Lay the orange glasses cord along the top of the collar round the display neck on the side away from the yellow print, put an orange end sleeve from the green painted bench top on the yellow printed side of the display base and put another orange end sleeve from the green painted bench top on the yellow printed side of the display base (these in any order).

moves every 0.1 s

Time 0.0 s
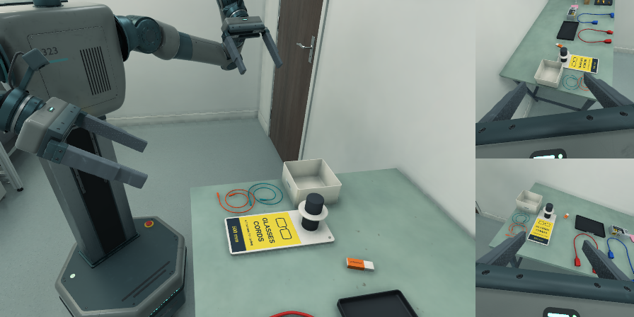C534 R458574356581557516527488404128e362604318 L520564468539566436415499447128e492580571

R498499500 L498499500500500500494
L498503496500501500500
L498509491500503500487
R499499500 L498520481501506500500
L497531471501509500486
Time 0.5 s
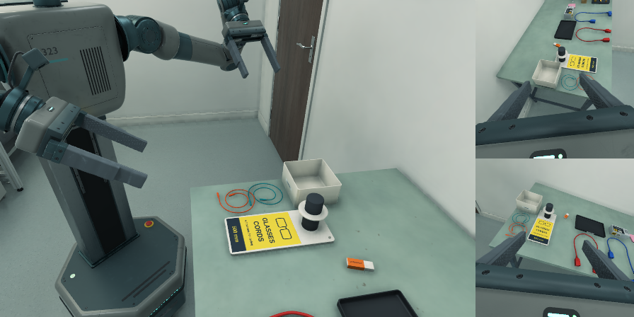C534 R458574356581557516527488404128e362604318 L520568465537566435413499450095e492580571

L495541463501511500500
L492547458501512500486
L488550456501513500500
L485550455501513500487
L482551455501513500500
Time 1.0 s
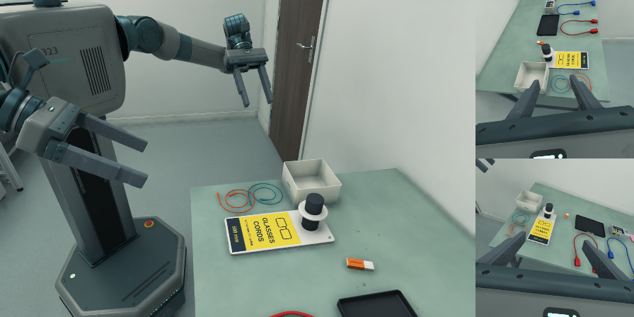C534 R458574356581557516527488404128e362604318 L517587448525568431406500465067e493584568

L479550455501513500489
L476550456501512500500
L474550457501512500488
L472549458501512500500
L470549459501511500490
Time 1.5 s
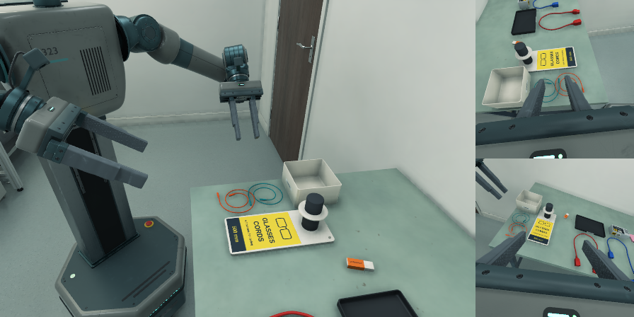C534 R458574356581557516527488404128e362604318 L508607431514569429402500481034e495596556

L469549462501511500500
L468550466501510500492
L468550473501508500500
L468549479500507500494
L468549487500505500500
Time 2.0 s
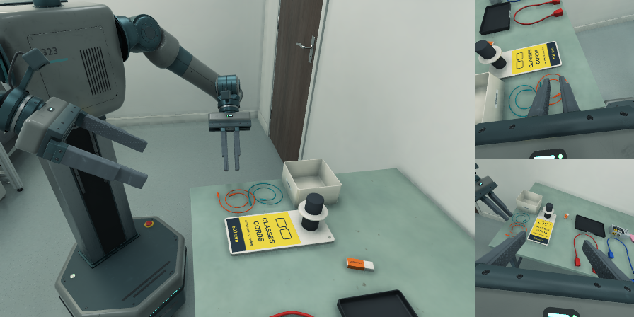C534 R458574356581557516527488404128e362604318 L496627419505570429400500493021e490613545

L469547494500504500500
L472541500500503500500
L477533503
L484522504
L491512503500500500497
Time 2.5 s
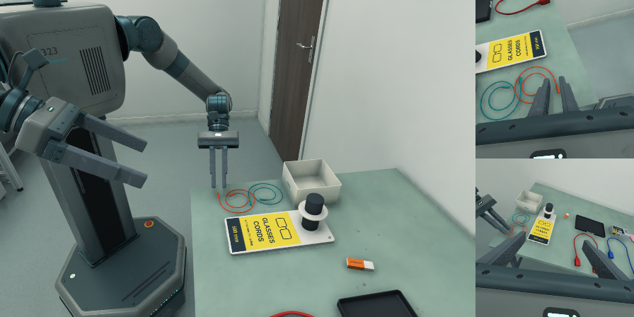C534 R458574356581557516527488404128e362604318 L487642419502570428400500496021e480621547

L496505502500500500497
hold
hold
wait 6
L499498500
hold
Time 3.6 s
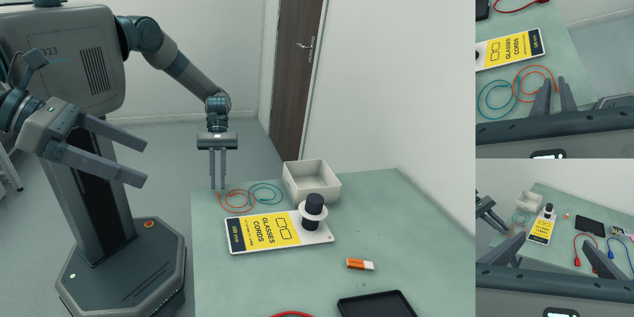C534 R458574356581557516527488404128e362604318 L486642419502570429400500496018e479621548

hold
hold
L498505498
L498512497501500499500
L499517496
L499517497
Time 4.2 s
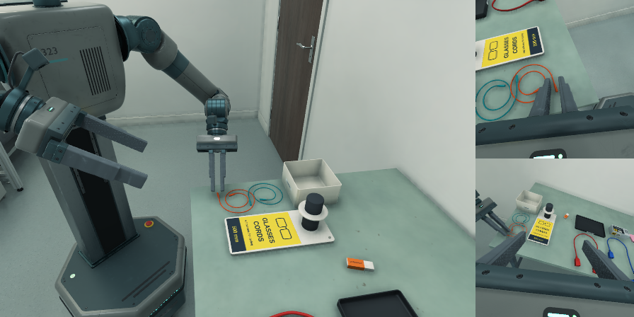C534 R458574356581557516527488404128e362604318 L486645418503570429400500496018e477622547

L499512498
hold
hold
L499500501500500500482
hold
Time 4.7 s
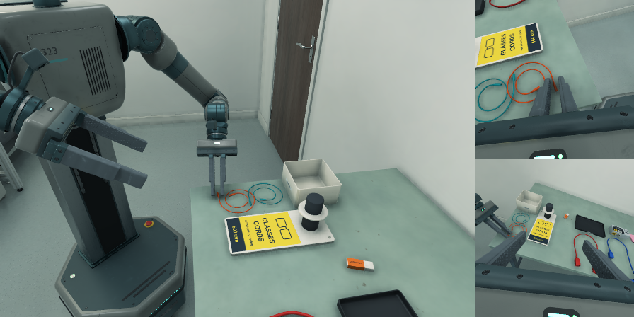C534 R458574356581557516527488404128e362604318 L486648417503570429400501496016e476624547

hold
hold
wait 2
L504493500
L509483500
L516469499
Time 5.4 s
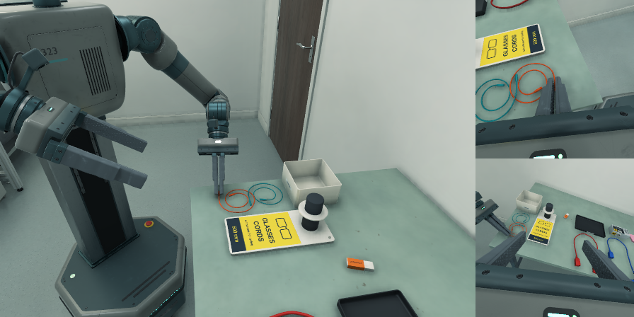C534 R458574356581557516527488404128e362604318 L488646418503571429400500496004e477623547

L522457498
L525448498499501500500
L527441498498502501500
L527437498497503501500
L526433498496504500500
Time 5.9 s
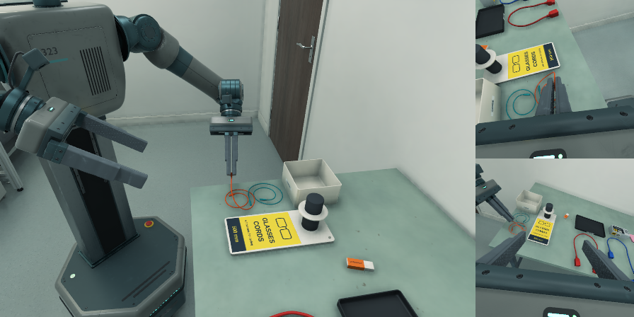C534 R458574356581557516527488404128e362604318 L498625417501569428400500498004e490614543

L524430498496505500500
L521428499495505500500
L515426500495504500500
L509424501
L503423501497500500500
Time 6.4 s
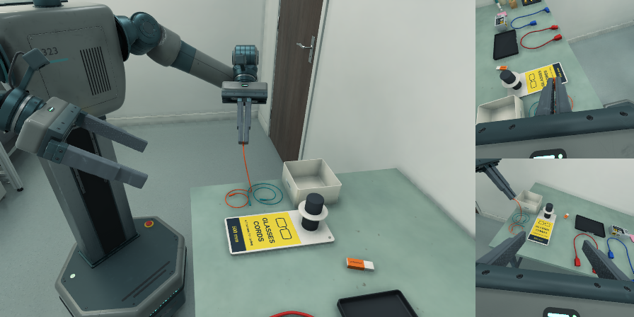C534 R458574356581557516527488404128e362604318 L505597416497565424400500503004e504600539

L498423502498498500500
L494424503498497500500
L491424503498496500500
L488424504499495500500
L487424504499494500500
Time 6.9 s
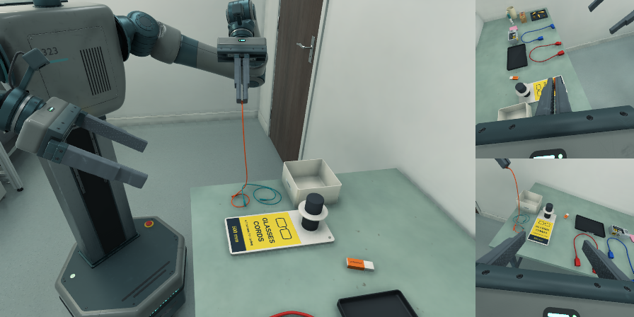C534 R458574356581557516527488404128e362604318 L503567417501564423400500498004e516585529

L485425504500494500500
L485426504500494500500
L486428504500494500500
L489433503500495500500
L492440503e511447475
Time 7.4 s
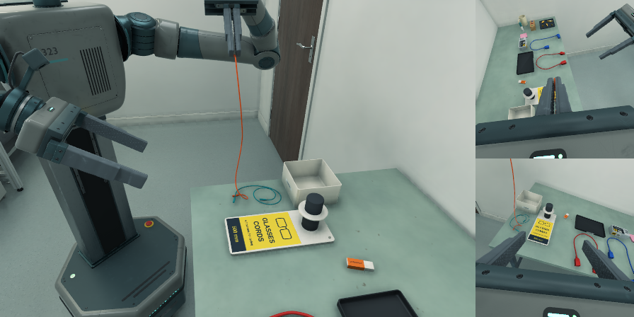C534 R458574356581557516527488404128e362604318 L499539419508564423401500490004e526562515

L495447502e506449489
Re499500500 L498453501e504456494
L499457499499499500500
L499463491
L499470482e501471480
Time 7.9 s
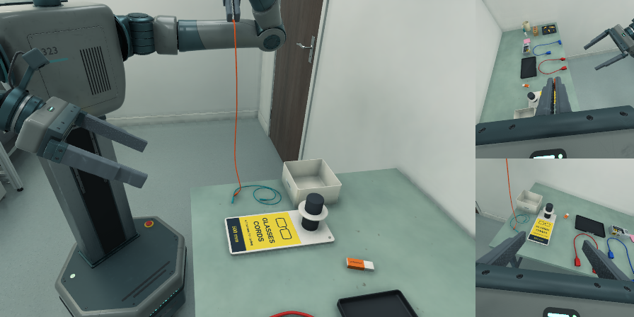C534 R458574356581557516527488404128e362604318 L498521418508564423401499489004e528544510

L499479473e501476481
L499487467e501482480
L499493464
L499495463
L500497462
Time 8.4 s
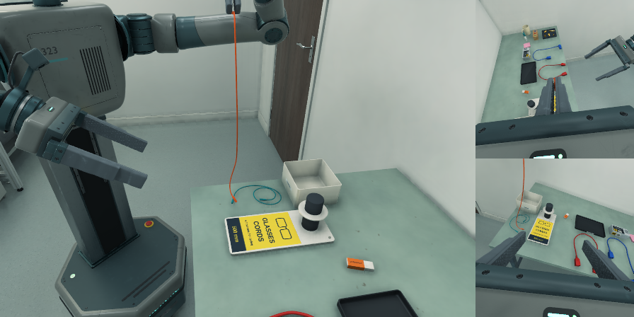C534 R458574356581557516527488404128e361604318 L498517404509564423401499488004e528537501

L500497462
L500496462
L499496463
L500496463
L500497465
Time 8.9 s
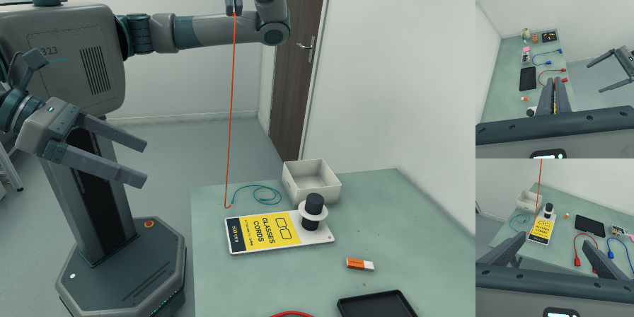C534 R458574356581557516527488404128e361604318 L499516389508564423401499489004e527535488

L499497472
L499497480
hold
hold
L499499500
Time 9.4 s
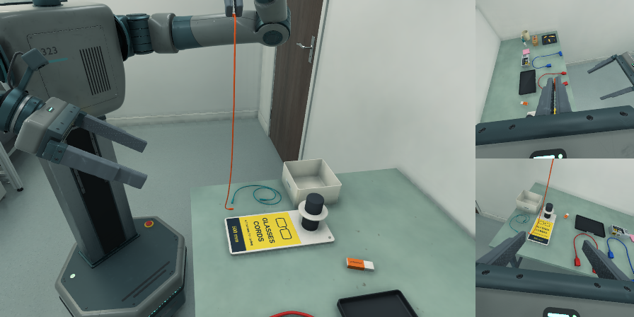C534 R458574356581557516527488404128e361604318 L499515382509563423401500488004e527534481

hold
hold
hold
hold
hold
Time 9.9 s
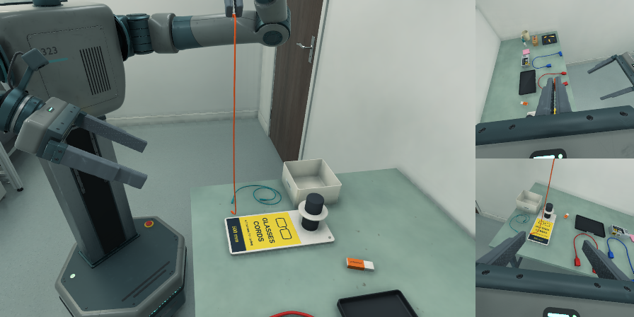C534 R458574356581557516527488404128e361604318 L499516382509563423401500488004e527534481

hold
hold
hold
hold
hold
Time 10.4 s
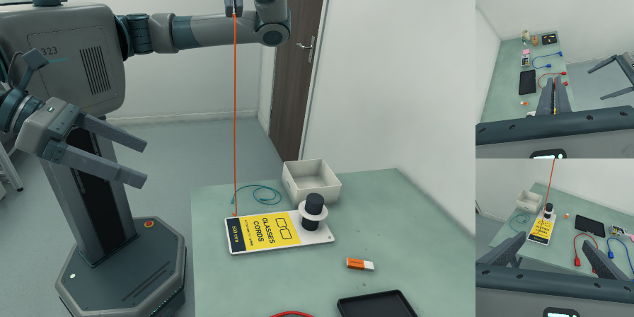C534 R458574356581557516527488404128e361604318 L499516382509563423401500488004e527534481

hold
hold
hold
hold
hold
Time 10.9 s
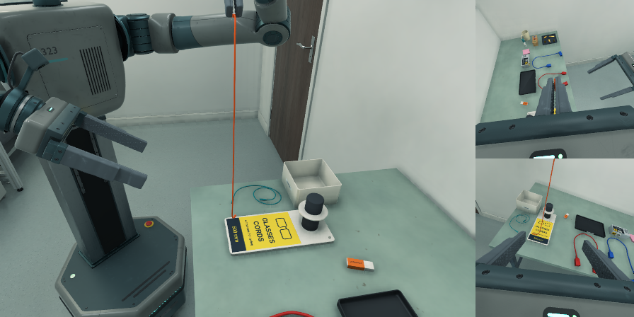C534 R458574356581557516527488404128e361604318 L499516382509563423401500488004e527534481

hold
hold
hold
hold
hold
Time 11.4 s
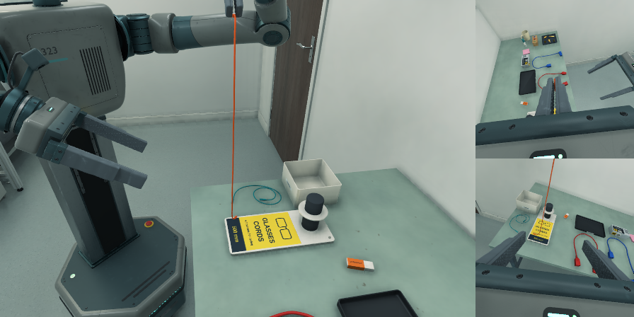C534 R458574356581557516527488404128e361604318 L499516382509563423401500488004e527534481

hold
hold
hold
hold
hold
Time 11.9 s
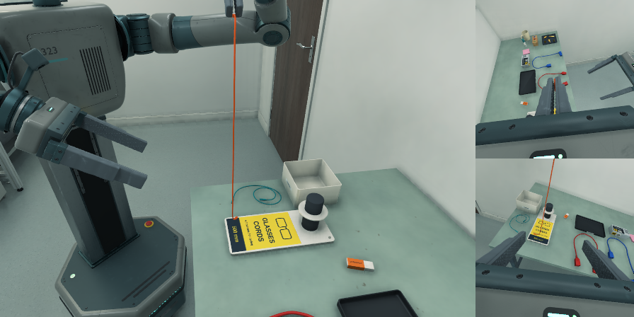C534 R458574356581557516527488404128e361604318 L499516382509563423401500488004e527534481

hold
hold
hold
hold
hold
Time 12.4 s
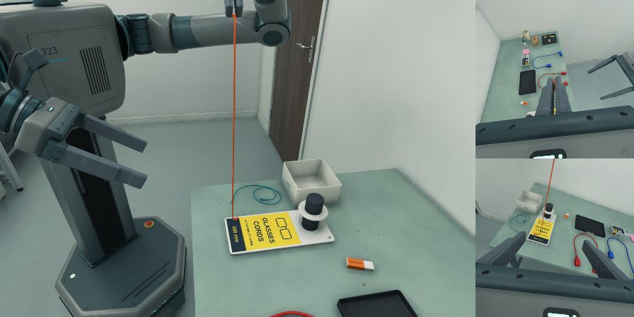C534 R458574356581557516527488404128e361604318 L499516382509563423401500488004e527534481

L503508503500499500500
L508518504500498499500
L519528506501497499500
L529532509501497500500
L540531511501497500500
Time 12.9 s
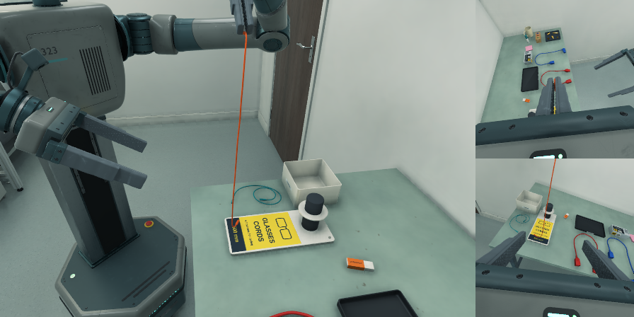C534 R458574356581557516527489404128e361604318 L505524384511564424401500486004e528539485

L548529514501497500500
L552527515501496500500
L553526515501496500500
L550524514501496500500
L545521512501496500500
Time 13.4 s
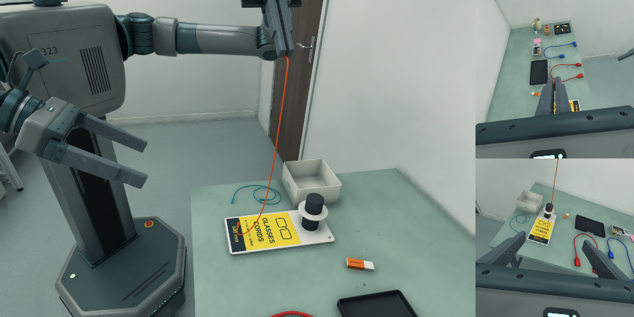C534 R458574356581557516527488404128e361604318 L525535389514565426402500481004e528549497

L534516510
L523510507
L512505504500499499500
hold
hold
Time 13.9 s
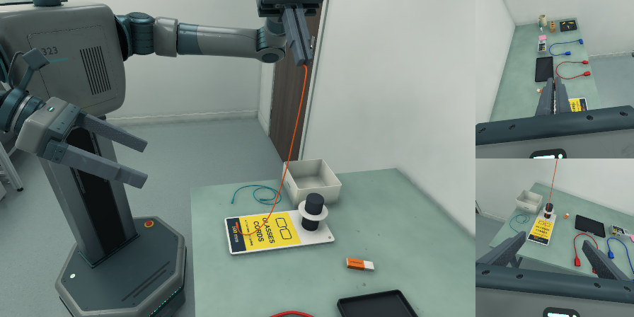C534 R458574356581557516527488404128e361604318 L533539391516565426402500479004e528553502

hold
hold
hold
hold
hold
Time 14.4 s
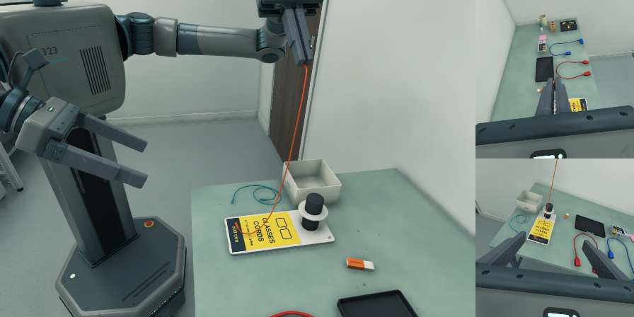C534 R458574356581557516527488404128e361604318 L533539391516565426402500479004e528553502

hold
hold
hold
hold
hold
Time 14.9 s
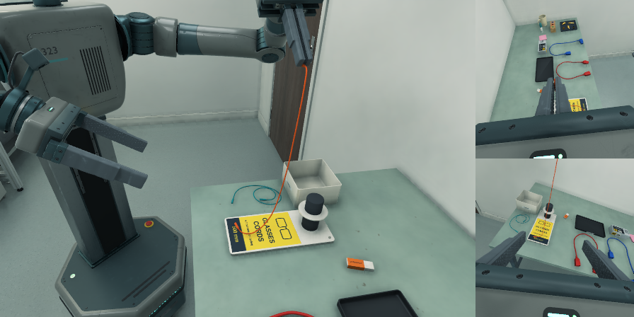C534 R458574356581557516527488404128e361604318 L533539391516565426402500479004e528553502

hold
hold
hold
L504504502500499500500
L511510504
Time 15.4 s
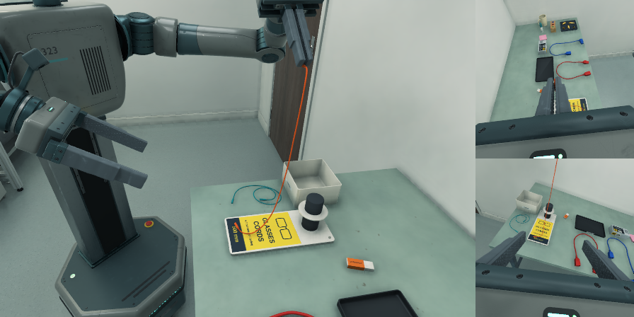C534 R458574356581557516527488404128e361604318 L534539391516565426402500479004e528553502

L522519507501497500500
L531527510501496501500
L538532512501495501500
L543536513501495501500
L545536512501495500500
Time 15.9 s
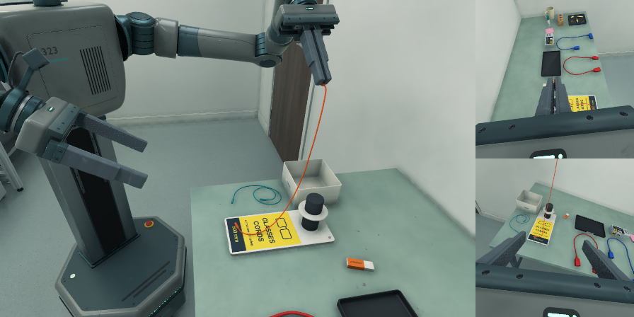C534 R458574356581557516527488404128e361604318 L547551395519567428404499474004e527558508

L547536511501494500500
L547536510501494500500
L548534508501495500500
L550532507501495500500
L552529504502496500500
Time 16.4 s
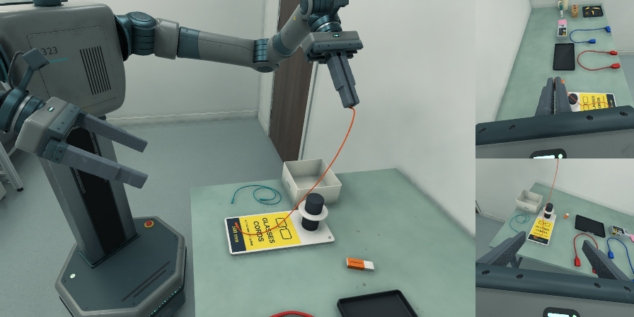C534 R458574356581557516527488404128e361604318 L567565398523568430405499467004e526564512

L551527495501496499500
L550526485501496499500
L546526472501496499500
L541527462
L532529452501497499500
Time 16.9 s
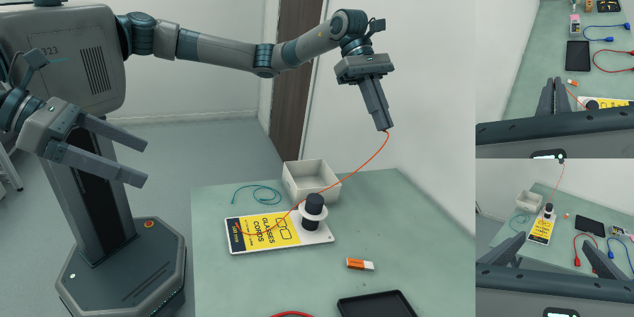C534 R458574356581557516527488404128e361604318 L586576389526569432407499464004e526566501

L524531446501497499500
L513533442501497500500
L502534440501497500500
L489535441501497500500
L478535443501497499500
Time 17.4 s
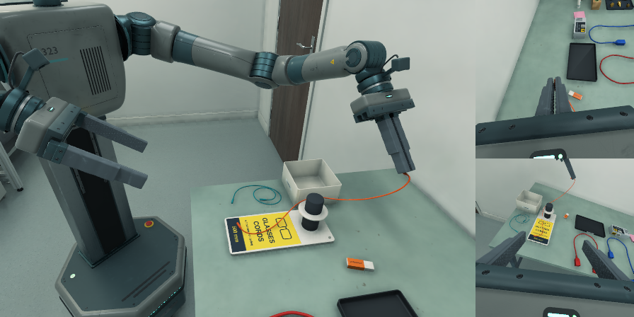C534 R458574356581557516527488404128e361604318 L590590367528571435408499460004e524568479

L467534446501497499500
L460533449
L453531454501498500500
L448529458
L442528465501499501500
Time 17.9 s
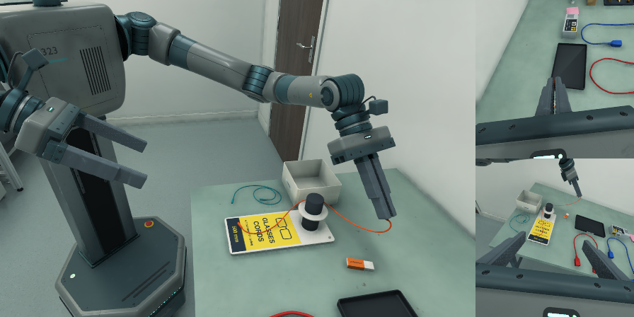C534 R458574356581557516527488404128e361604318 L573603348530571437409500458004e519575467

L438526472e486527485
L434524482
L431521489500501501500
L430518498
L430516506501502501500
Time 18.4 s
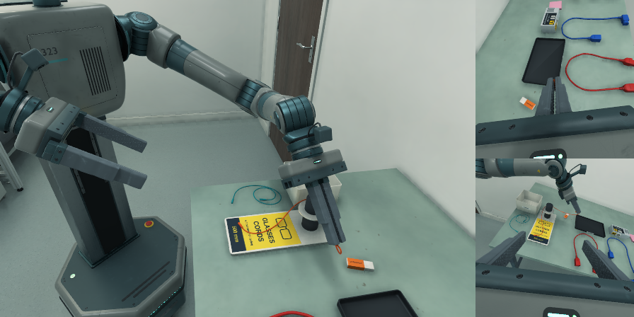C534 R458574356581557516527489404128e361604318 L547612342529572437409500458004e515586465

L432516514501502501500
L435517521501503501500
L441519528501503501500
L447521534501503501500
L454522540501503501500
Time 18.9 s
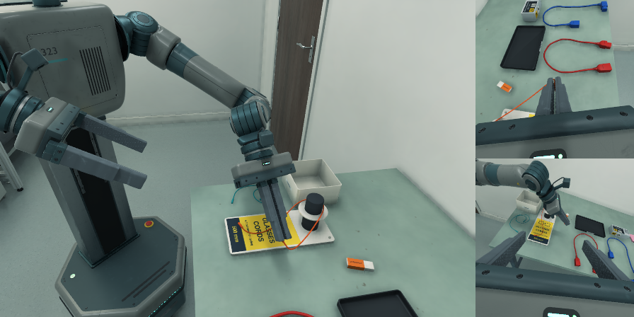C534 R458574356581557516527489404128e361604318 L523620351527573437408500461004e512596473

L460524544501503501500
L465524547501503500500
L469525547501503500500
L474529543501503500500
L481533536501503501500
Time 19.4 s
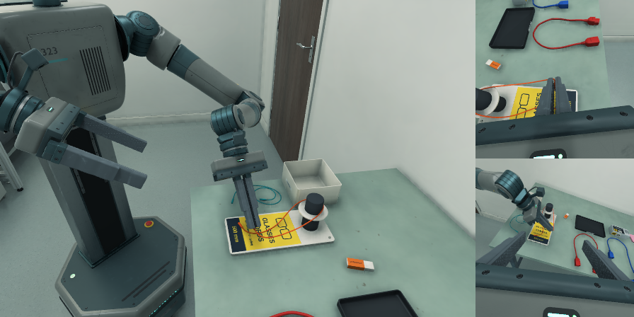C534 R458574356581557516527489404128e361604318 L511630368525573436407500464004e510604489

L491537525
L499538515
L503535507
L503529503
L501519502
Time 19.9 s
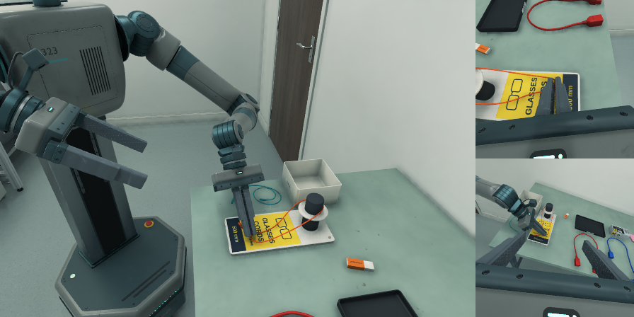C534 R458574356581557516527489404128e361604318 L510644373523574436406499465004e507610498

L501509501
hold
hold
hold
L499499501500500500513
hold
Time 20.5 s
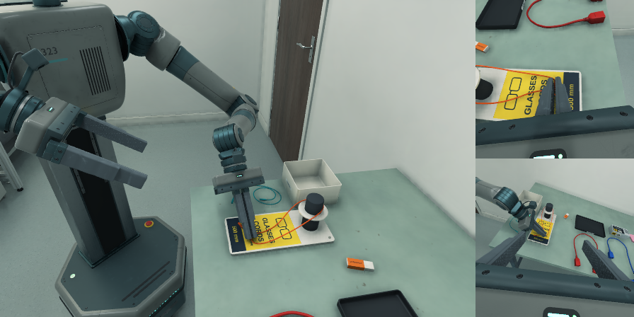C534 R458574356581557516527488404128e362604318 L510646373523574436406500465004e506611499

hold
hold
L499498501500500499503
L499491503
L498481505500500499508e507491500
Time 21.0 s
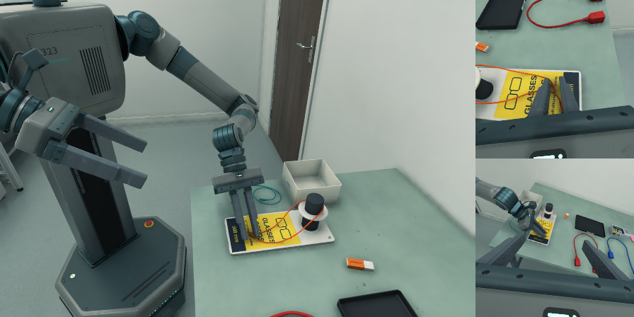C534 R458574356581557516527488404128e361604318 L510645374523574436406500465020e506611499

L496467510e511485502
L495456515500500500514e514481503
L493447519e516477505
L491443523500500500513e517475506
L491444524e516474506
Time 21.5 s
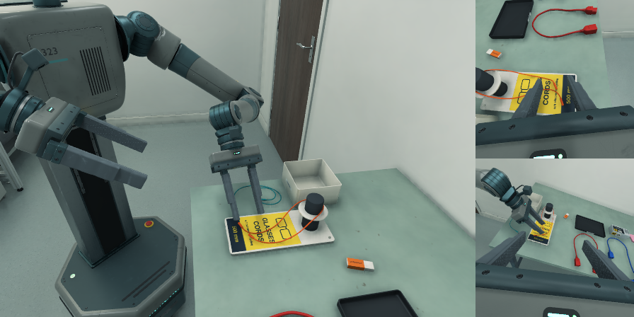C534 R458574356581557516527488404128e362604318 L509629379524573436406500465055e511604501

L491449523500500500504e514476505
L493460519e511480503
L494471514
L496483508
hold
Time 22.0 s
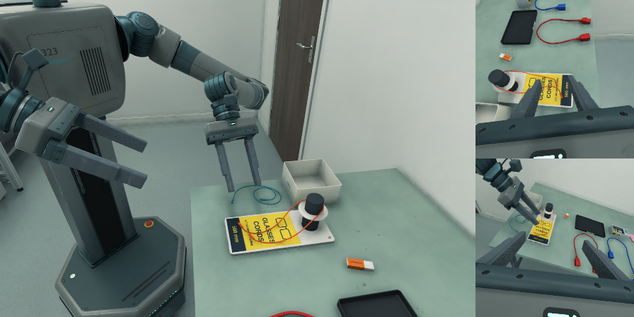C534 R458574356581557516527488404128e362604318 L506614386524573436406500465059e515596503

hold
hold
L499499501
hold
L499500502500500500497
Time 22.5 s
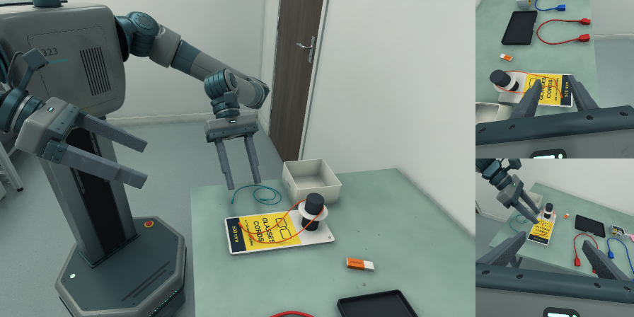C534 R458574356581557516527488404128e362604318 L506613386524573436406500465059e516596503

L498502506500501500500
L496506512500504500497
L493511523500508500500
L490517534499512500494
L488524545499515500500
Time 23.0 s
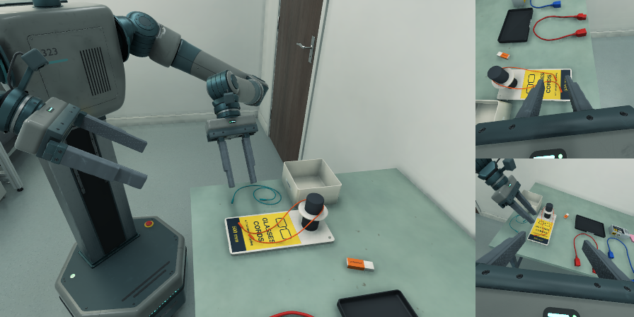C534 R458574356581557516527489404128e362604318 L504616392519573435404500472047e515596512

L486529551498517500493
L485534551498518500500
L485538547498517500493
L488543536499514500500e484486551
L491546524499511500497
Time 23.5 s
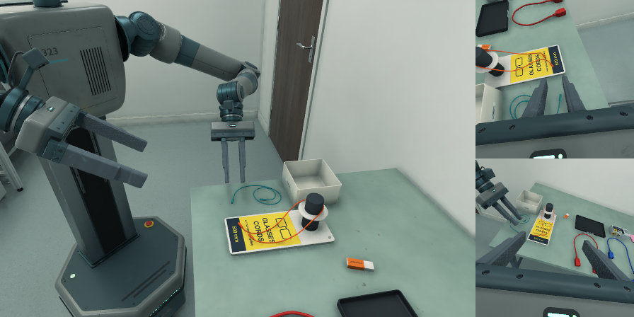C534 R458574356581557516527488404128e362604318 L499630410504572431400500494033e509591540

L494541511500507500500
L496533503
L497520500
hold
L499503500
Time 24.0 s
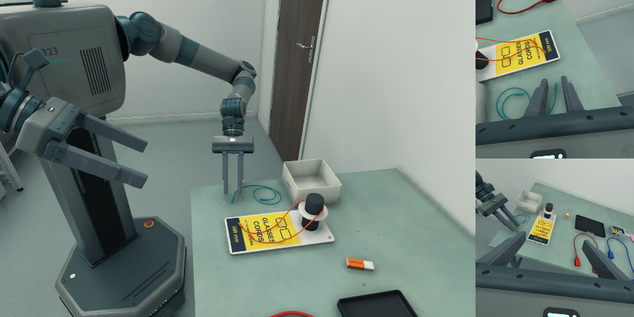C534 R458574356581557516527488404128e362604318 L498643413500572430400500500030e506593544

L499500500
hold
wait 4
L499498499
hold
hold
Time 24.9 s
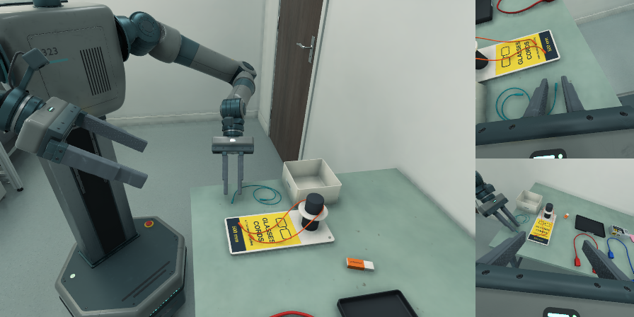C534 R458574356581557516527488404128e362604318 L498643412500572431400500500030e506593544

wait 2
L499505499
L499511497
L499516496499501500500
L499516497
L499512498
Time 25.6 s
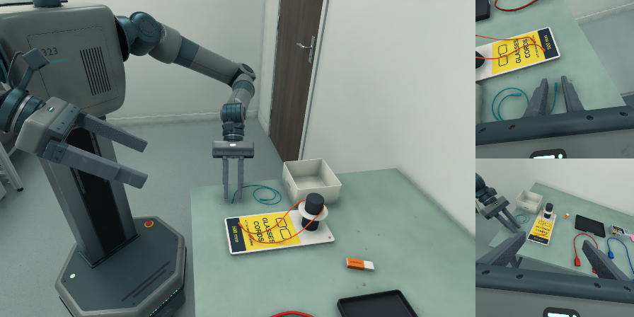C534 R458574356581557516527488404128e362604318 L498647411500572430400500501030e505595543

L499506500500500500500
hold
L499500501500500500470
hold
hold
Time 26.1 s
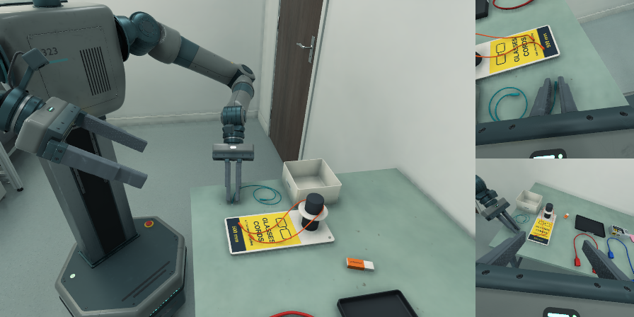C534 R458574356581557516527488404128e362604318 L498648411499571430400500501004e504596543

L499500500
hold
hold
L503493499501497500500
L508487498501494500500
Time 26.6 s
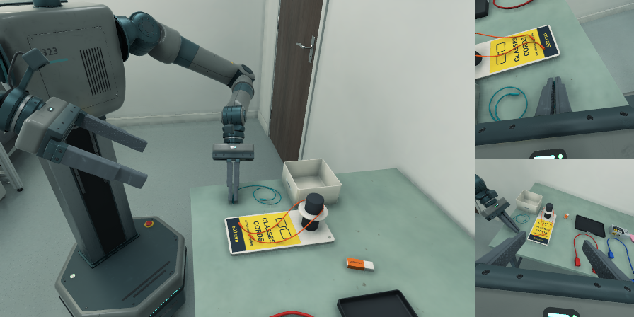C534 R458574356581557516527488404128e362604318 L498648411500572430400500500004e504596543

L518484496501490500500
L526486495500487499500
L530495495500485499500
L530503496500486499500e499509491
L523510497500489500500e498509493
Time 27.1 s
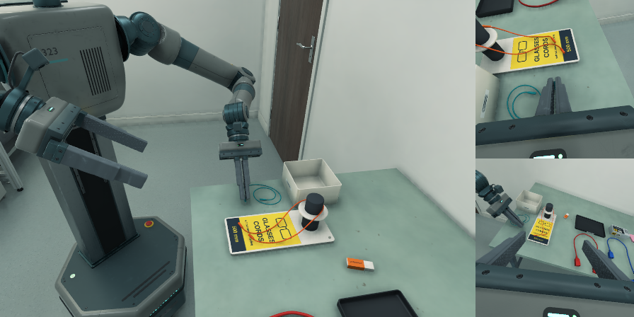C534 R458574356581557516527488404128e362604318 L509645409512572432402500483004e505598541

L516513498500492500500
L508511499
L504506500
hold
hold
hold
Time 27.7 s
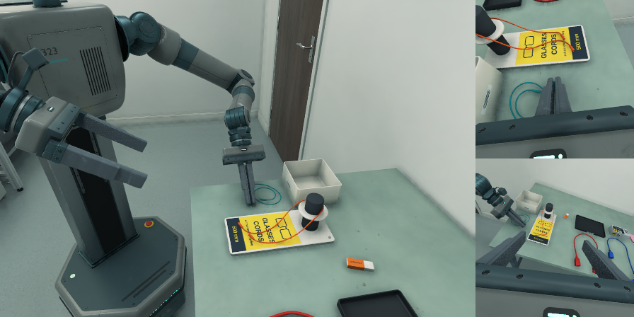C534 R458574356581557516527488404128e362604318 L512648409516572432403500477004e504600540

L500500501500500500513
hold
hold
hold
L499499501500500500503
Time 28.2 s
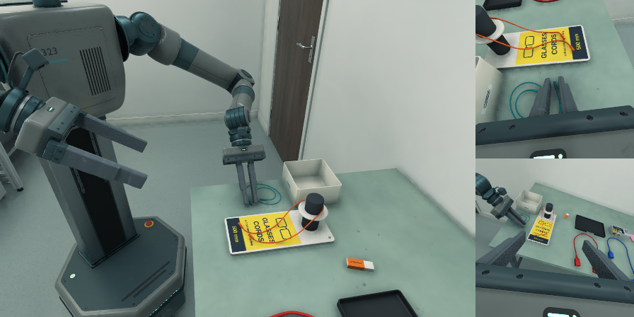C534 R458574356581557516527488404128e362604318 L512648409515572432403500478017e504600540

L499492503
L498482506500500500508
L497467510
L495455515500501499514
L494446521
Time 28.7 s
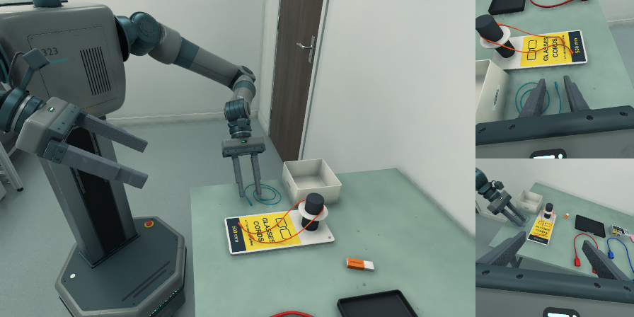C534 R458574356581557516527488404128e362604318 L512641412516572432403500477042e505596542

L493443525500501500513
L493444527500500500500e507458523
L493449525500500500505
L494460521
L495471515
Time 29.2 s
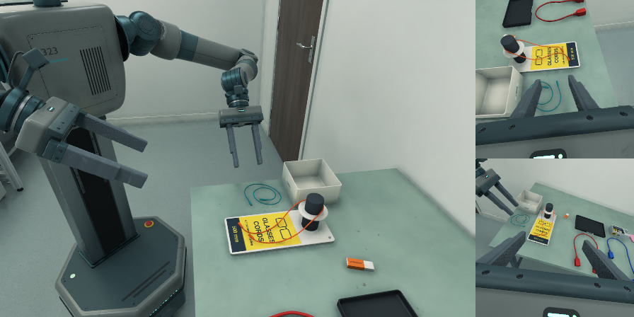C534 R458574356581557516527488404128e362604318 L510620421516572432403501478060e507580551

L496483508
L498491504
hold
hold
hold
R502501501
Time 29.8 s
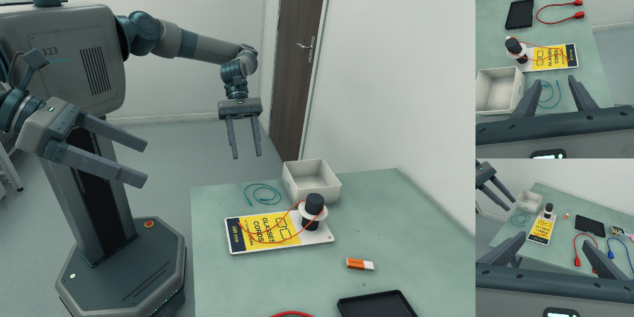C534 R458574356581557516527488404128e362604318 L509616423516572432402500478060e507577553

R505502502500500500495
R511505504
R518507506501501501493
R530512509501501502500
R541517513501502503491
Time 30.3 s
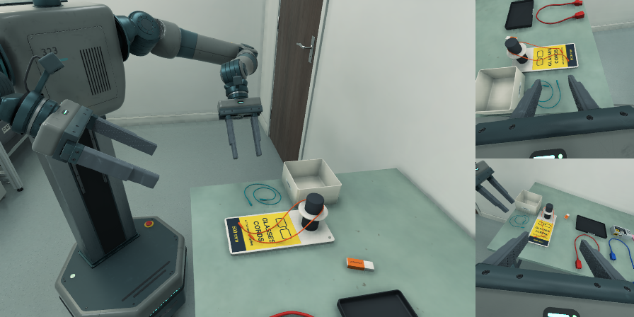C534 R464577357580557516526489404115e366605320 L509616423516572432402500478060e507577553

R552521516501502503500
R558523518501502504491
R561524519501502504500
R562525519501502504491e547507529
R562525519501503503500
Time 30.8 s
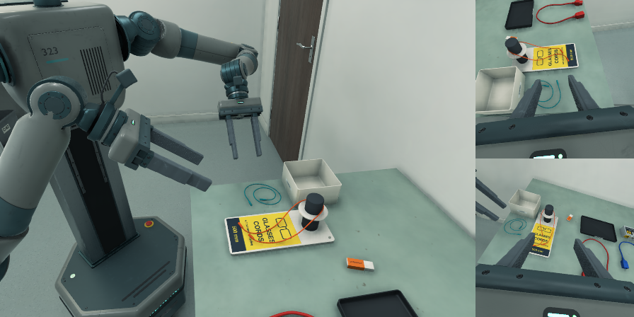C534 R487586364577562515525493403088e384608328 L509616423516572432402500478060e508577553

R562525519502503503490
R562526519502503503500
R562526519502502504492
R562526518501502504500
R562525518501502504491
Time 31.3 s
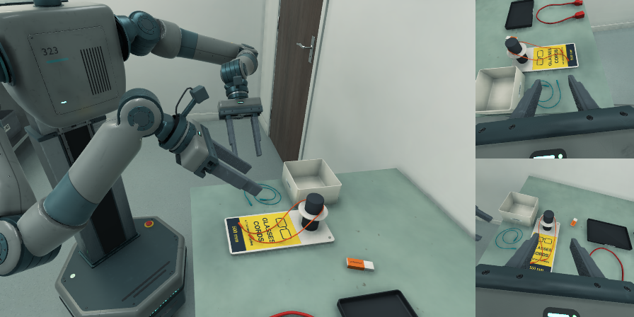C534 R512597371574566515522497403070e401608340 L509616424516572432402500478060e507577553

R560526519501503503500
R558527520501503503494e538494535
R555529521501503502500
R553531522501503502495
R548532523501503502500
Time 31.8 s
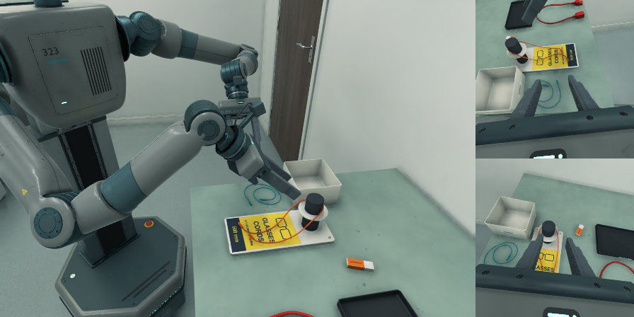C534 R535608379571569514519499402050e416605353 L509616424516572432402500478060e508577553

R543532523500503502500
R533528519500503501500
R524522516e515494519
R514513509e508496510
hold
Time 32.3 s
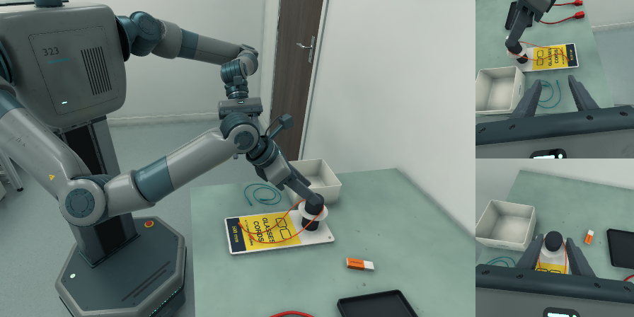C534 R549619387570571512516500401050e424602363 L509616424516572432402500478060e508577553

hold
R499499500
hold
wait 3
R497498499
hold
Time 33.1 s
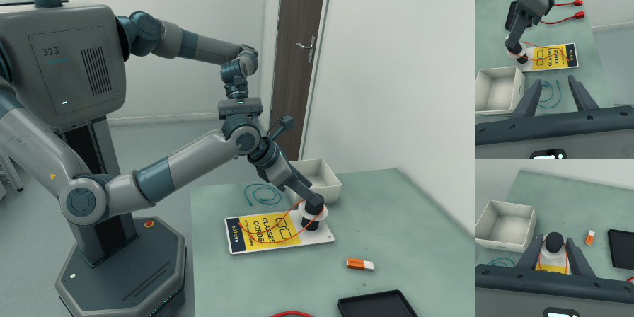C534 R550620387570570512516500401050e424602363 L509616424516572432402500478060e508577553

hold
R498498500
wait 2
R503503501
R507507501
R510512501e507492503
R511515501499501500500e507489500
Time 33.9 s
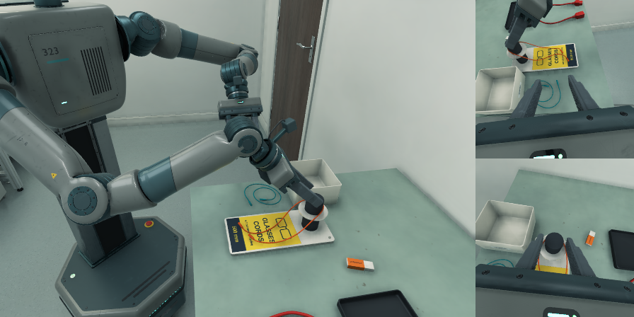C534 R551622387570571512516500401050e425602363 L509616424516572432402500478060e508577553

R509515501e506491499
R506514500
R502513500
R500511500
R499510500
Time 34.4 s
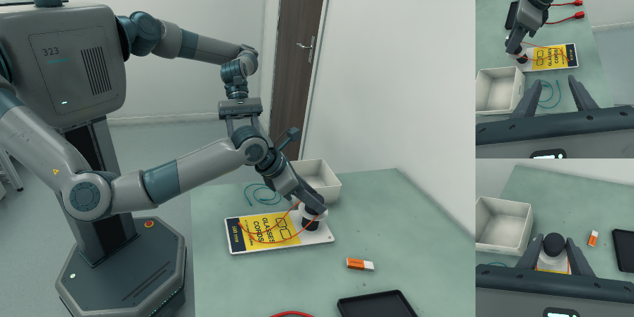C534 R554628387570571510515499401050e426600363 L509616423516572432402500478060e508577553

R499508500
R499505500
hold
R498500500500500500497
R498499500500500500509
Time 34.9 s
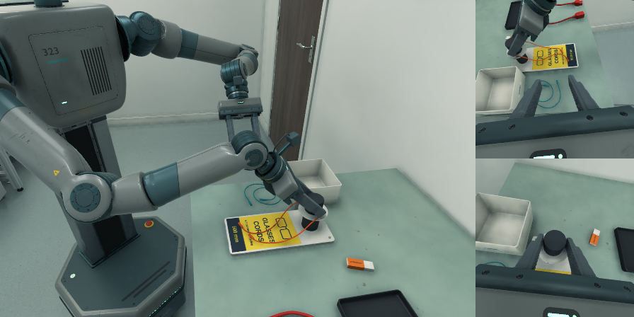C534 R554630387570571510515499401047e425601364 L509616424516572432402500478060e508577553

hold
hold
hold
hold
R498491500501500500503
R496483499501500500509
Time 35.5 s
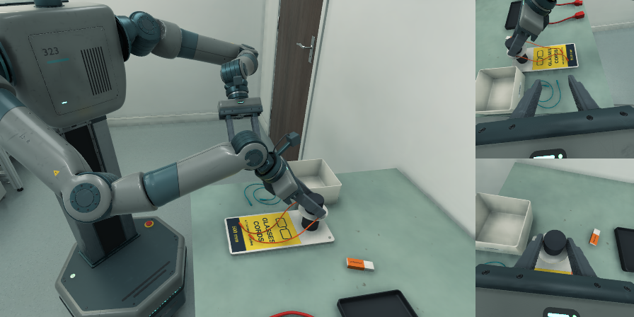C534 R554630387570571511515500401052e425601364 L509616424516572432402500478060e508577553

R493470497
R488461494500499500506
R479455487
R471453479500500500506
R464454473
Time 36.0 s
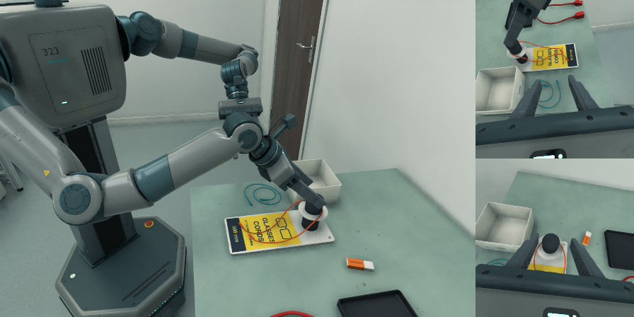C534 R549616384570571511516500401070e424597357 L509616424516572432402500478060e508577553

R460455469501500500506e482493467
R459456468e482492468
R460458469500499501503
R465463474
R472470479
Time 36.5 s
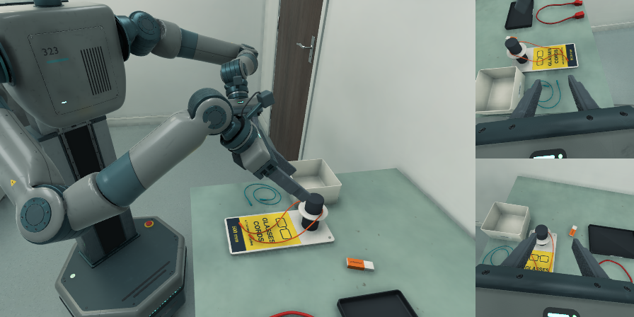C534 R534599372570571511516500401079e416594344 L509616424516572432402500478060e507577553

R480479486
R487487490
R492492495
hold
hold
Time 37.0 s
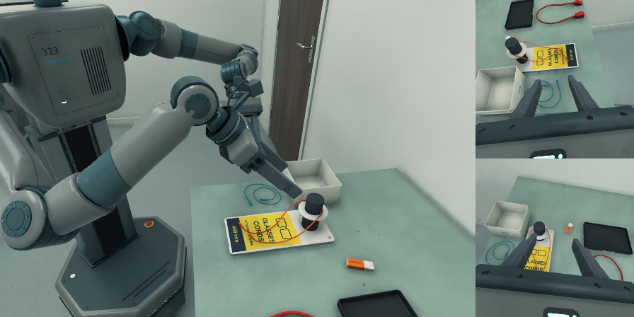C534 R529594368569571512516500401079e414592340 L509616424516572432402500478060e507577553

hold
hold
hold
hold
hold
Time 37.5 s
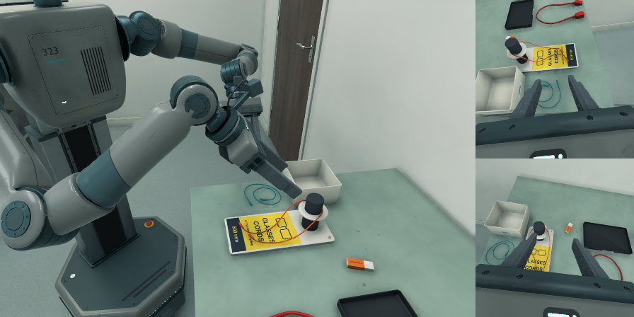C534 R529594368569571511516500401079e414592340 L509616424516572432402500478060e508577553

hold
hold
hold
hold
hold
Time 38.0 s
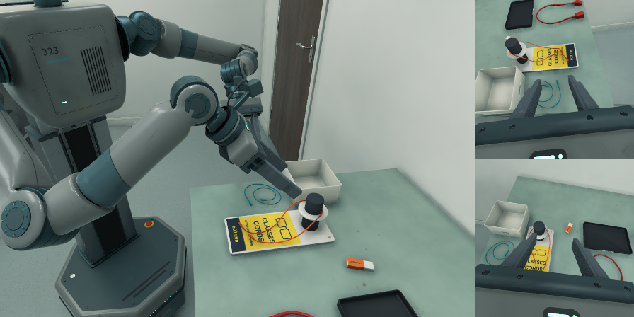C534 R529594368569571511516500401079e414592340 L509616423516572432402500478060e508577553

done
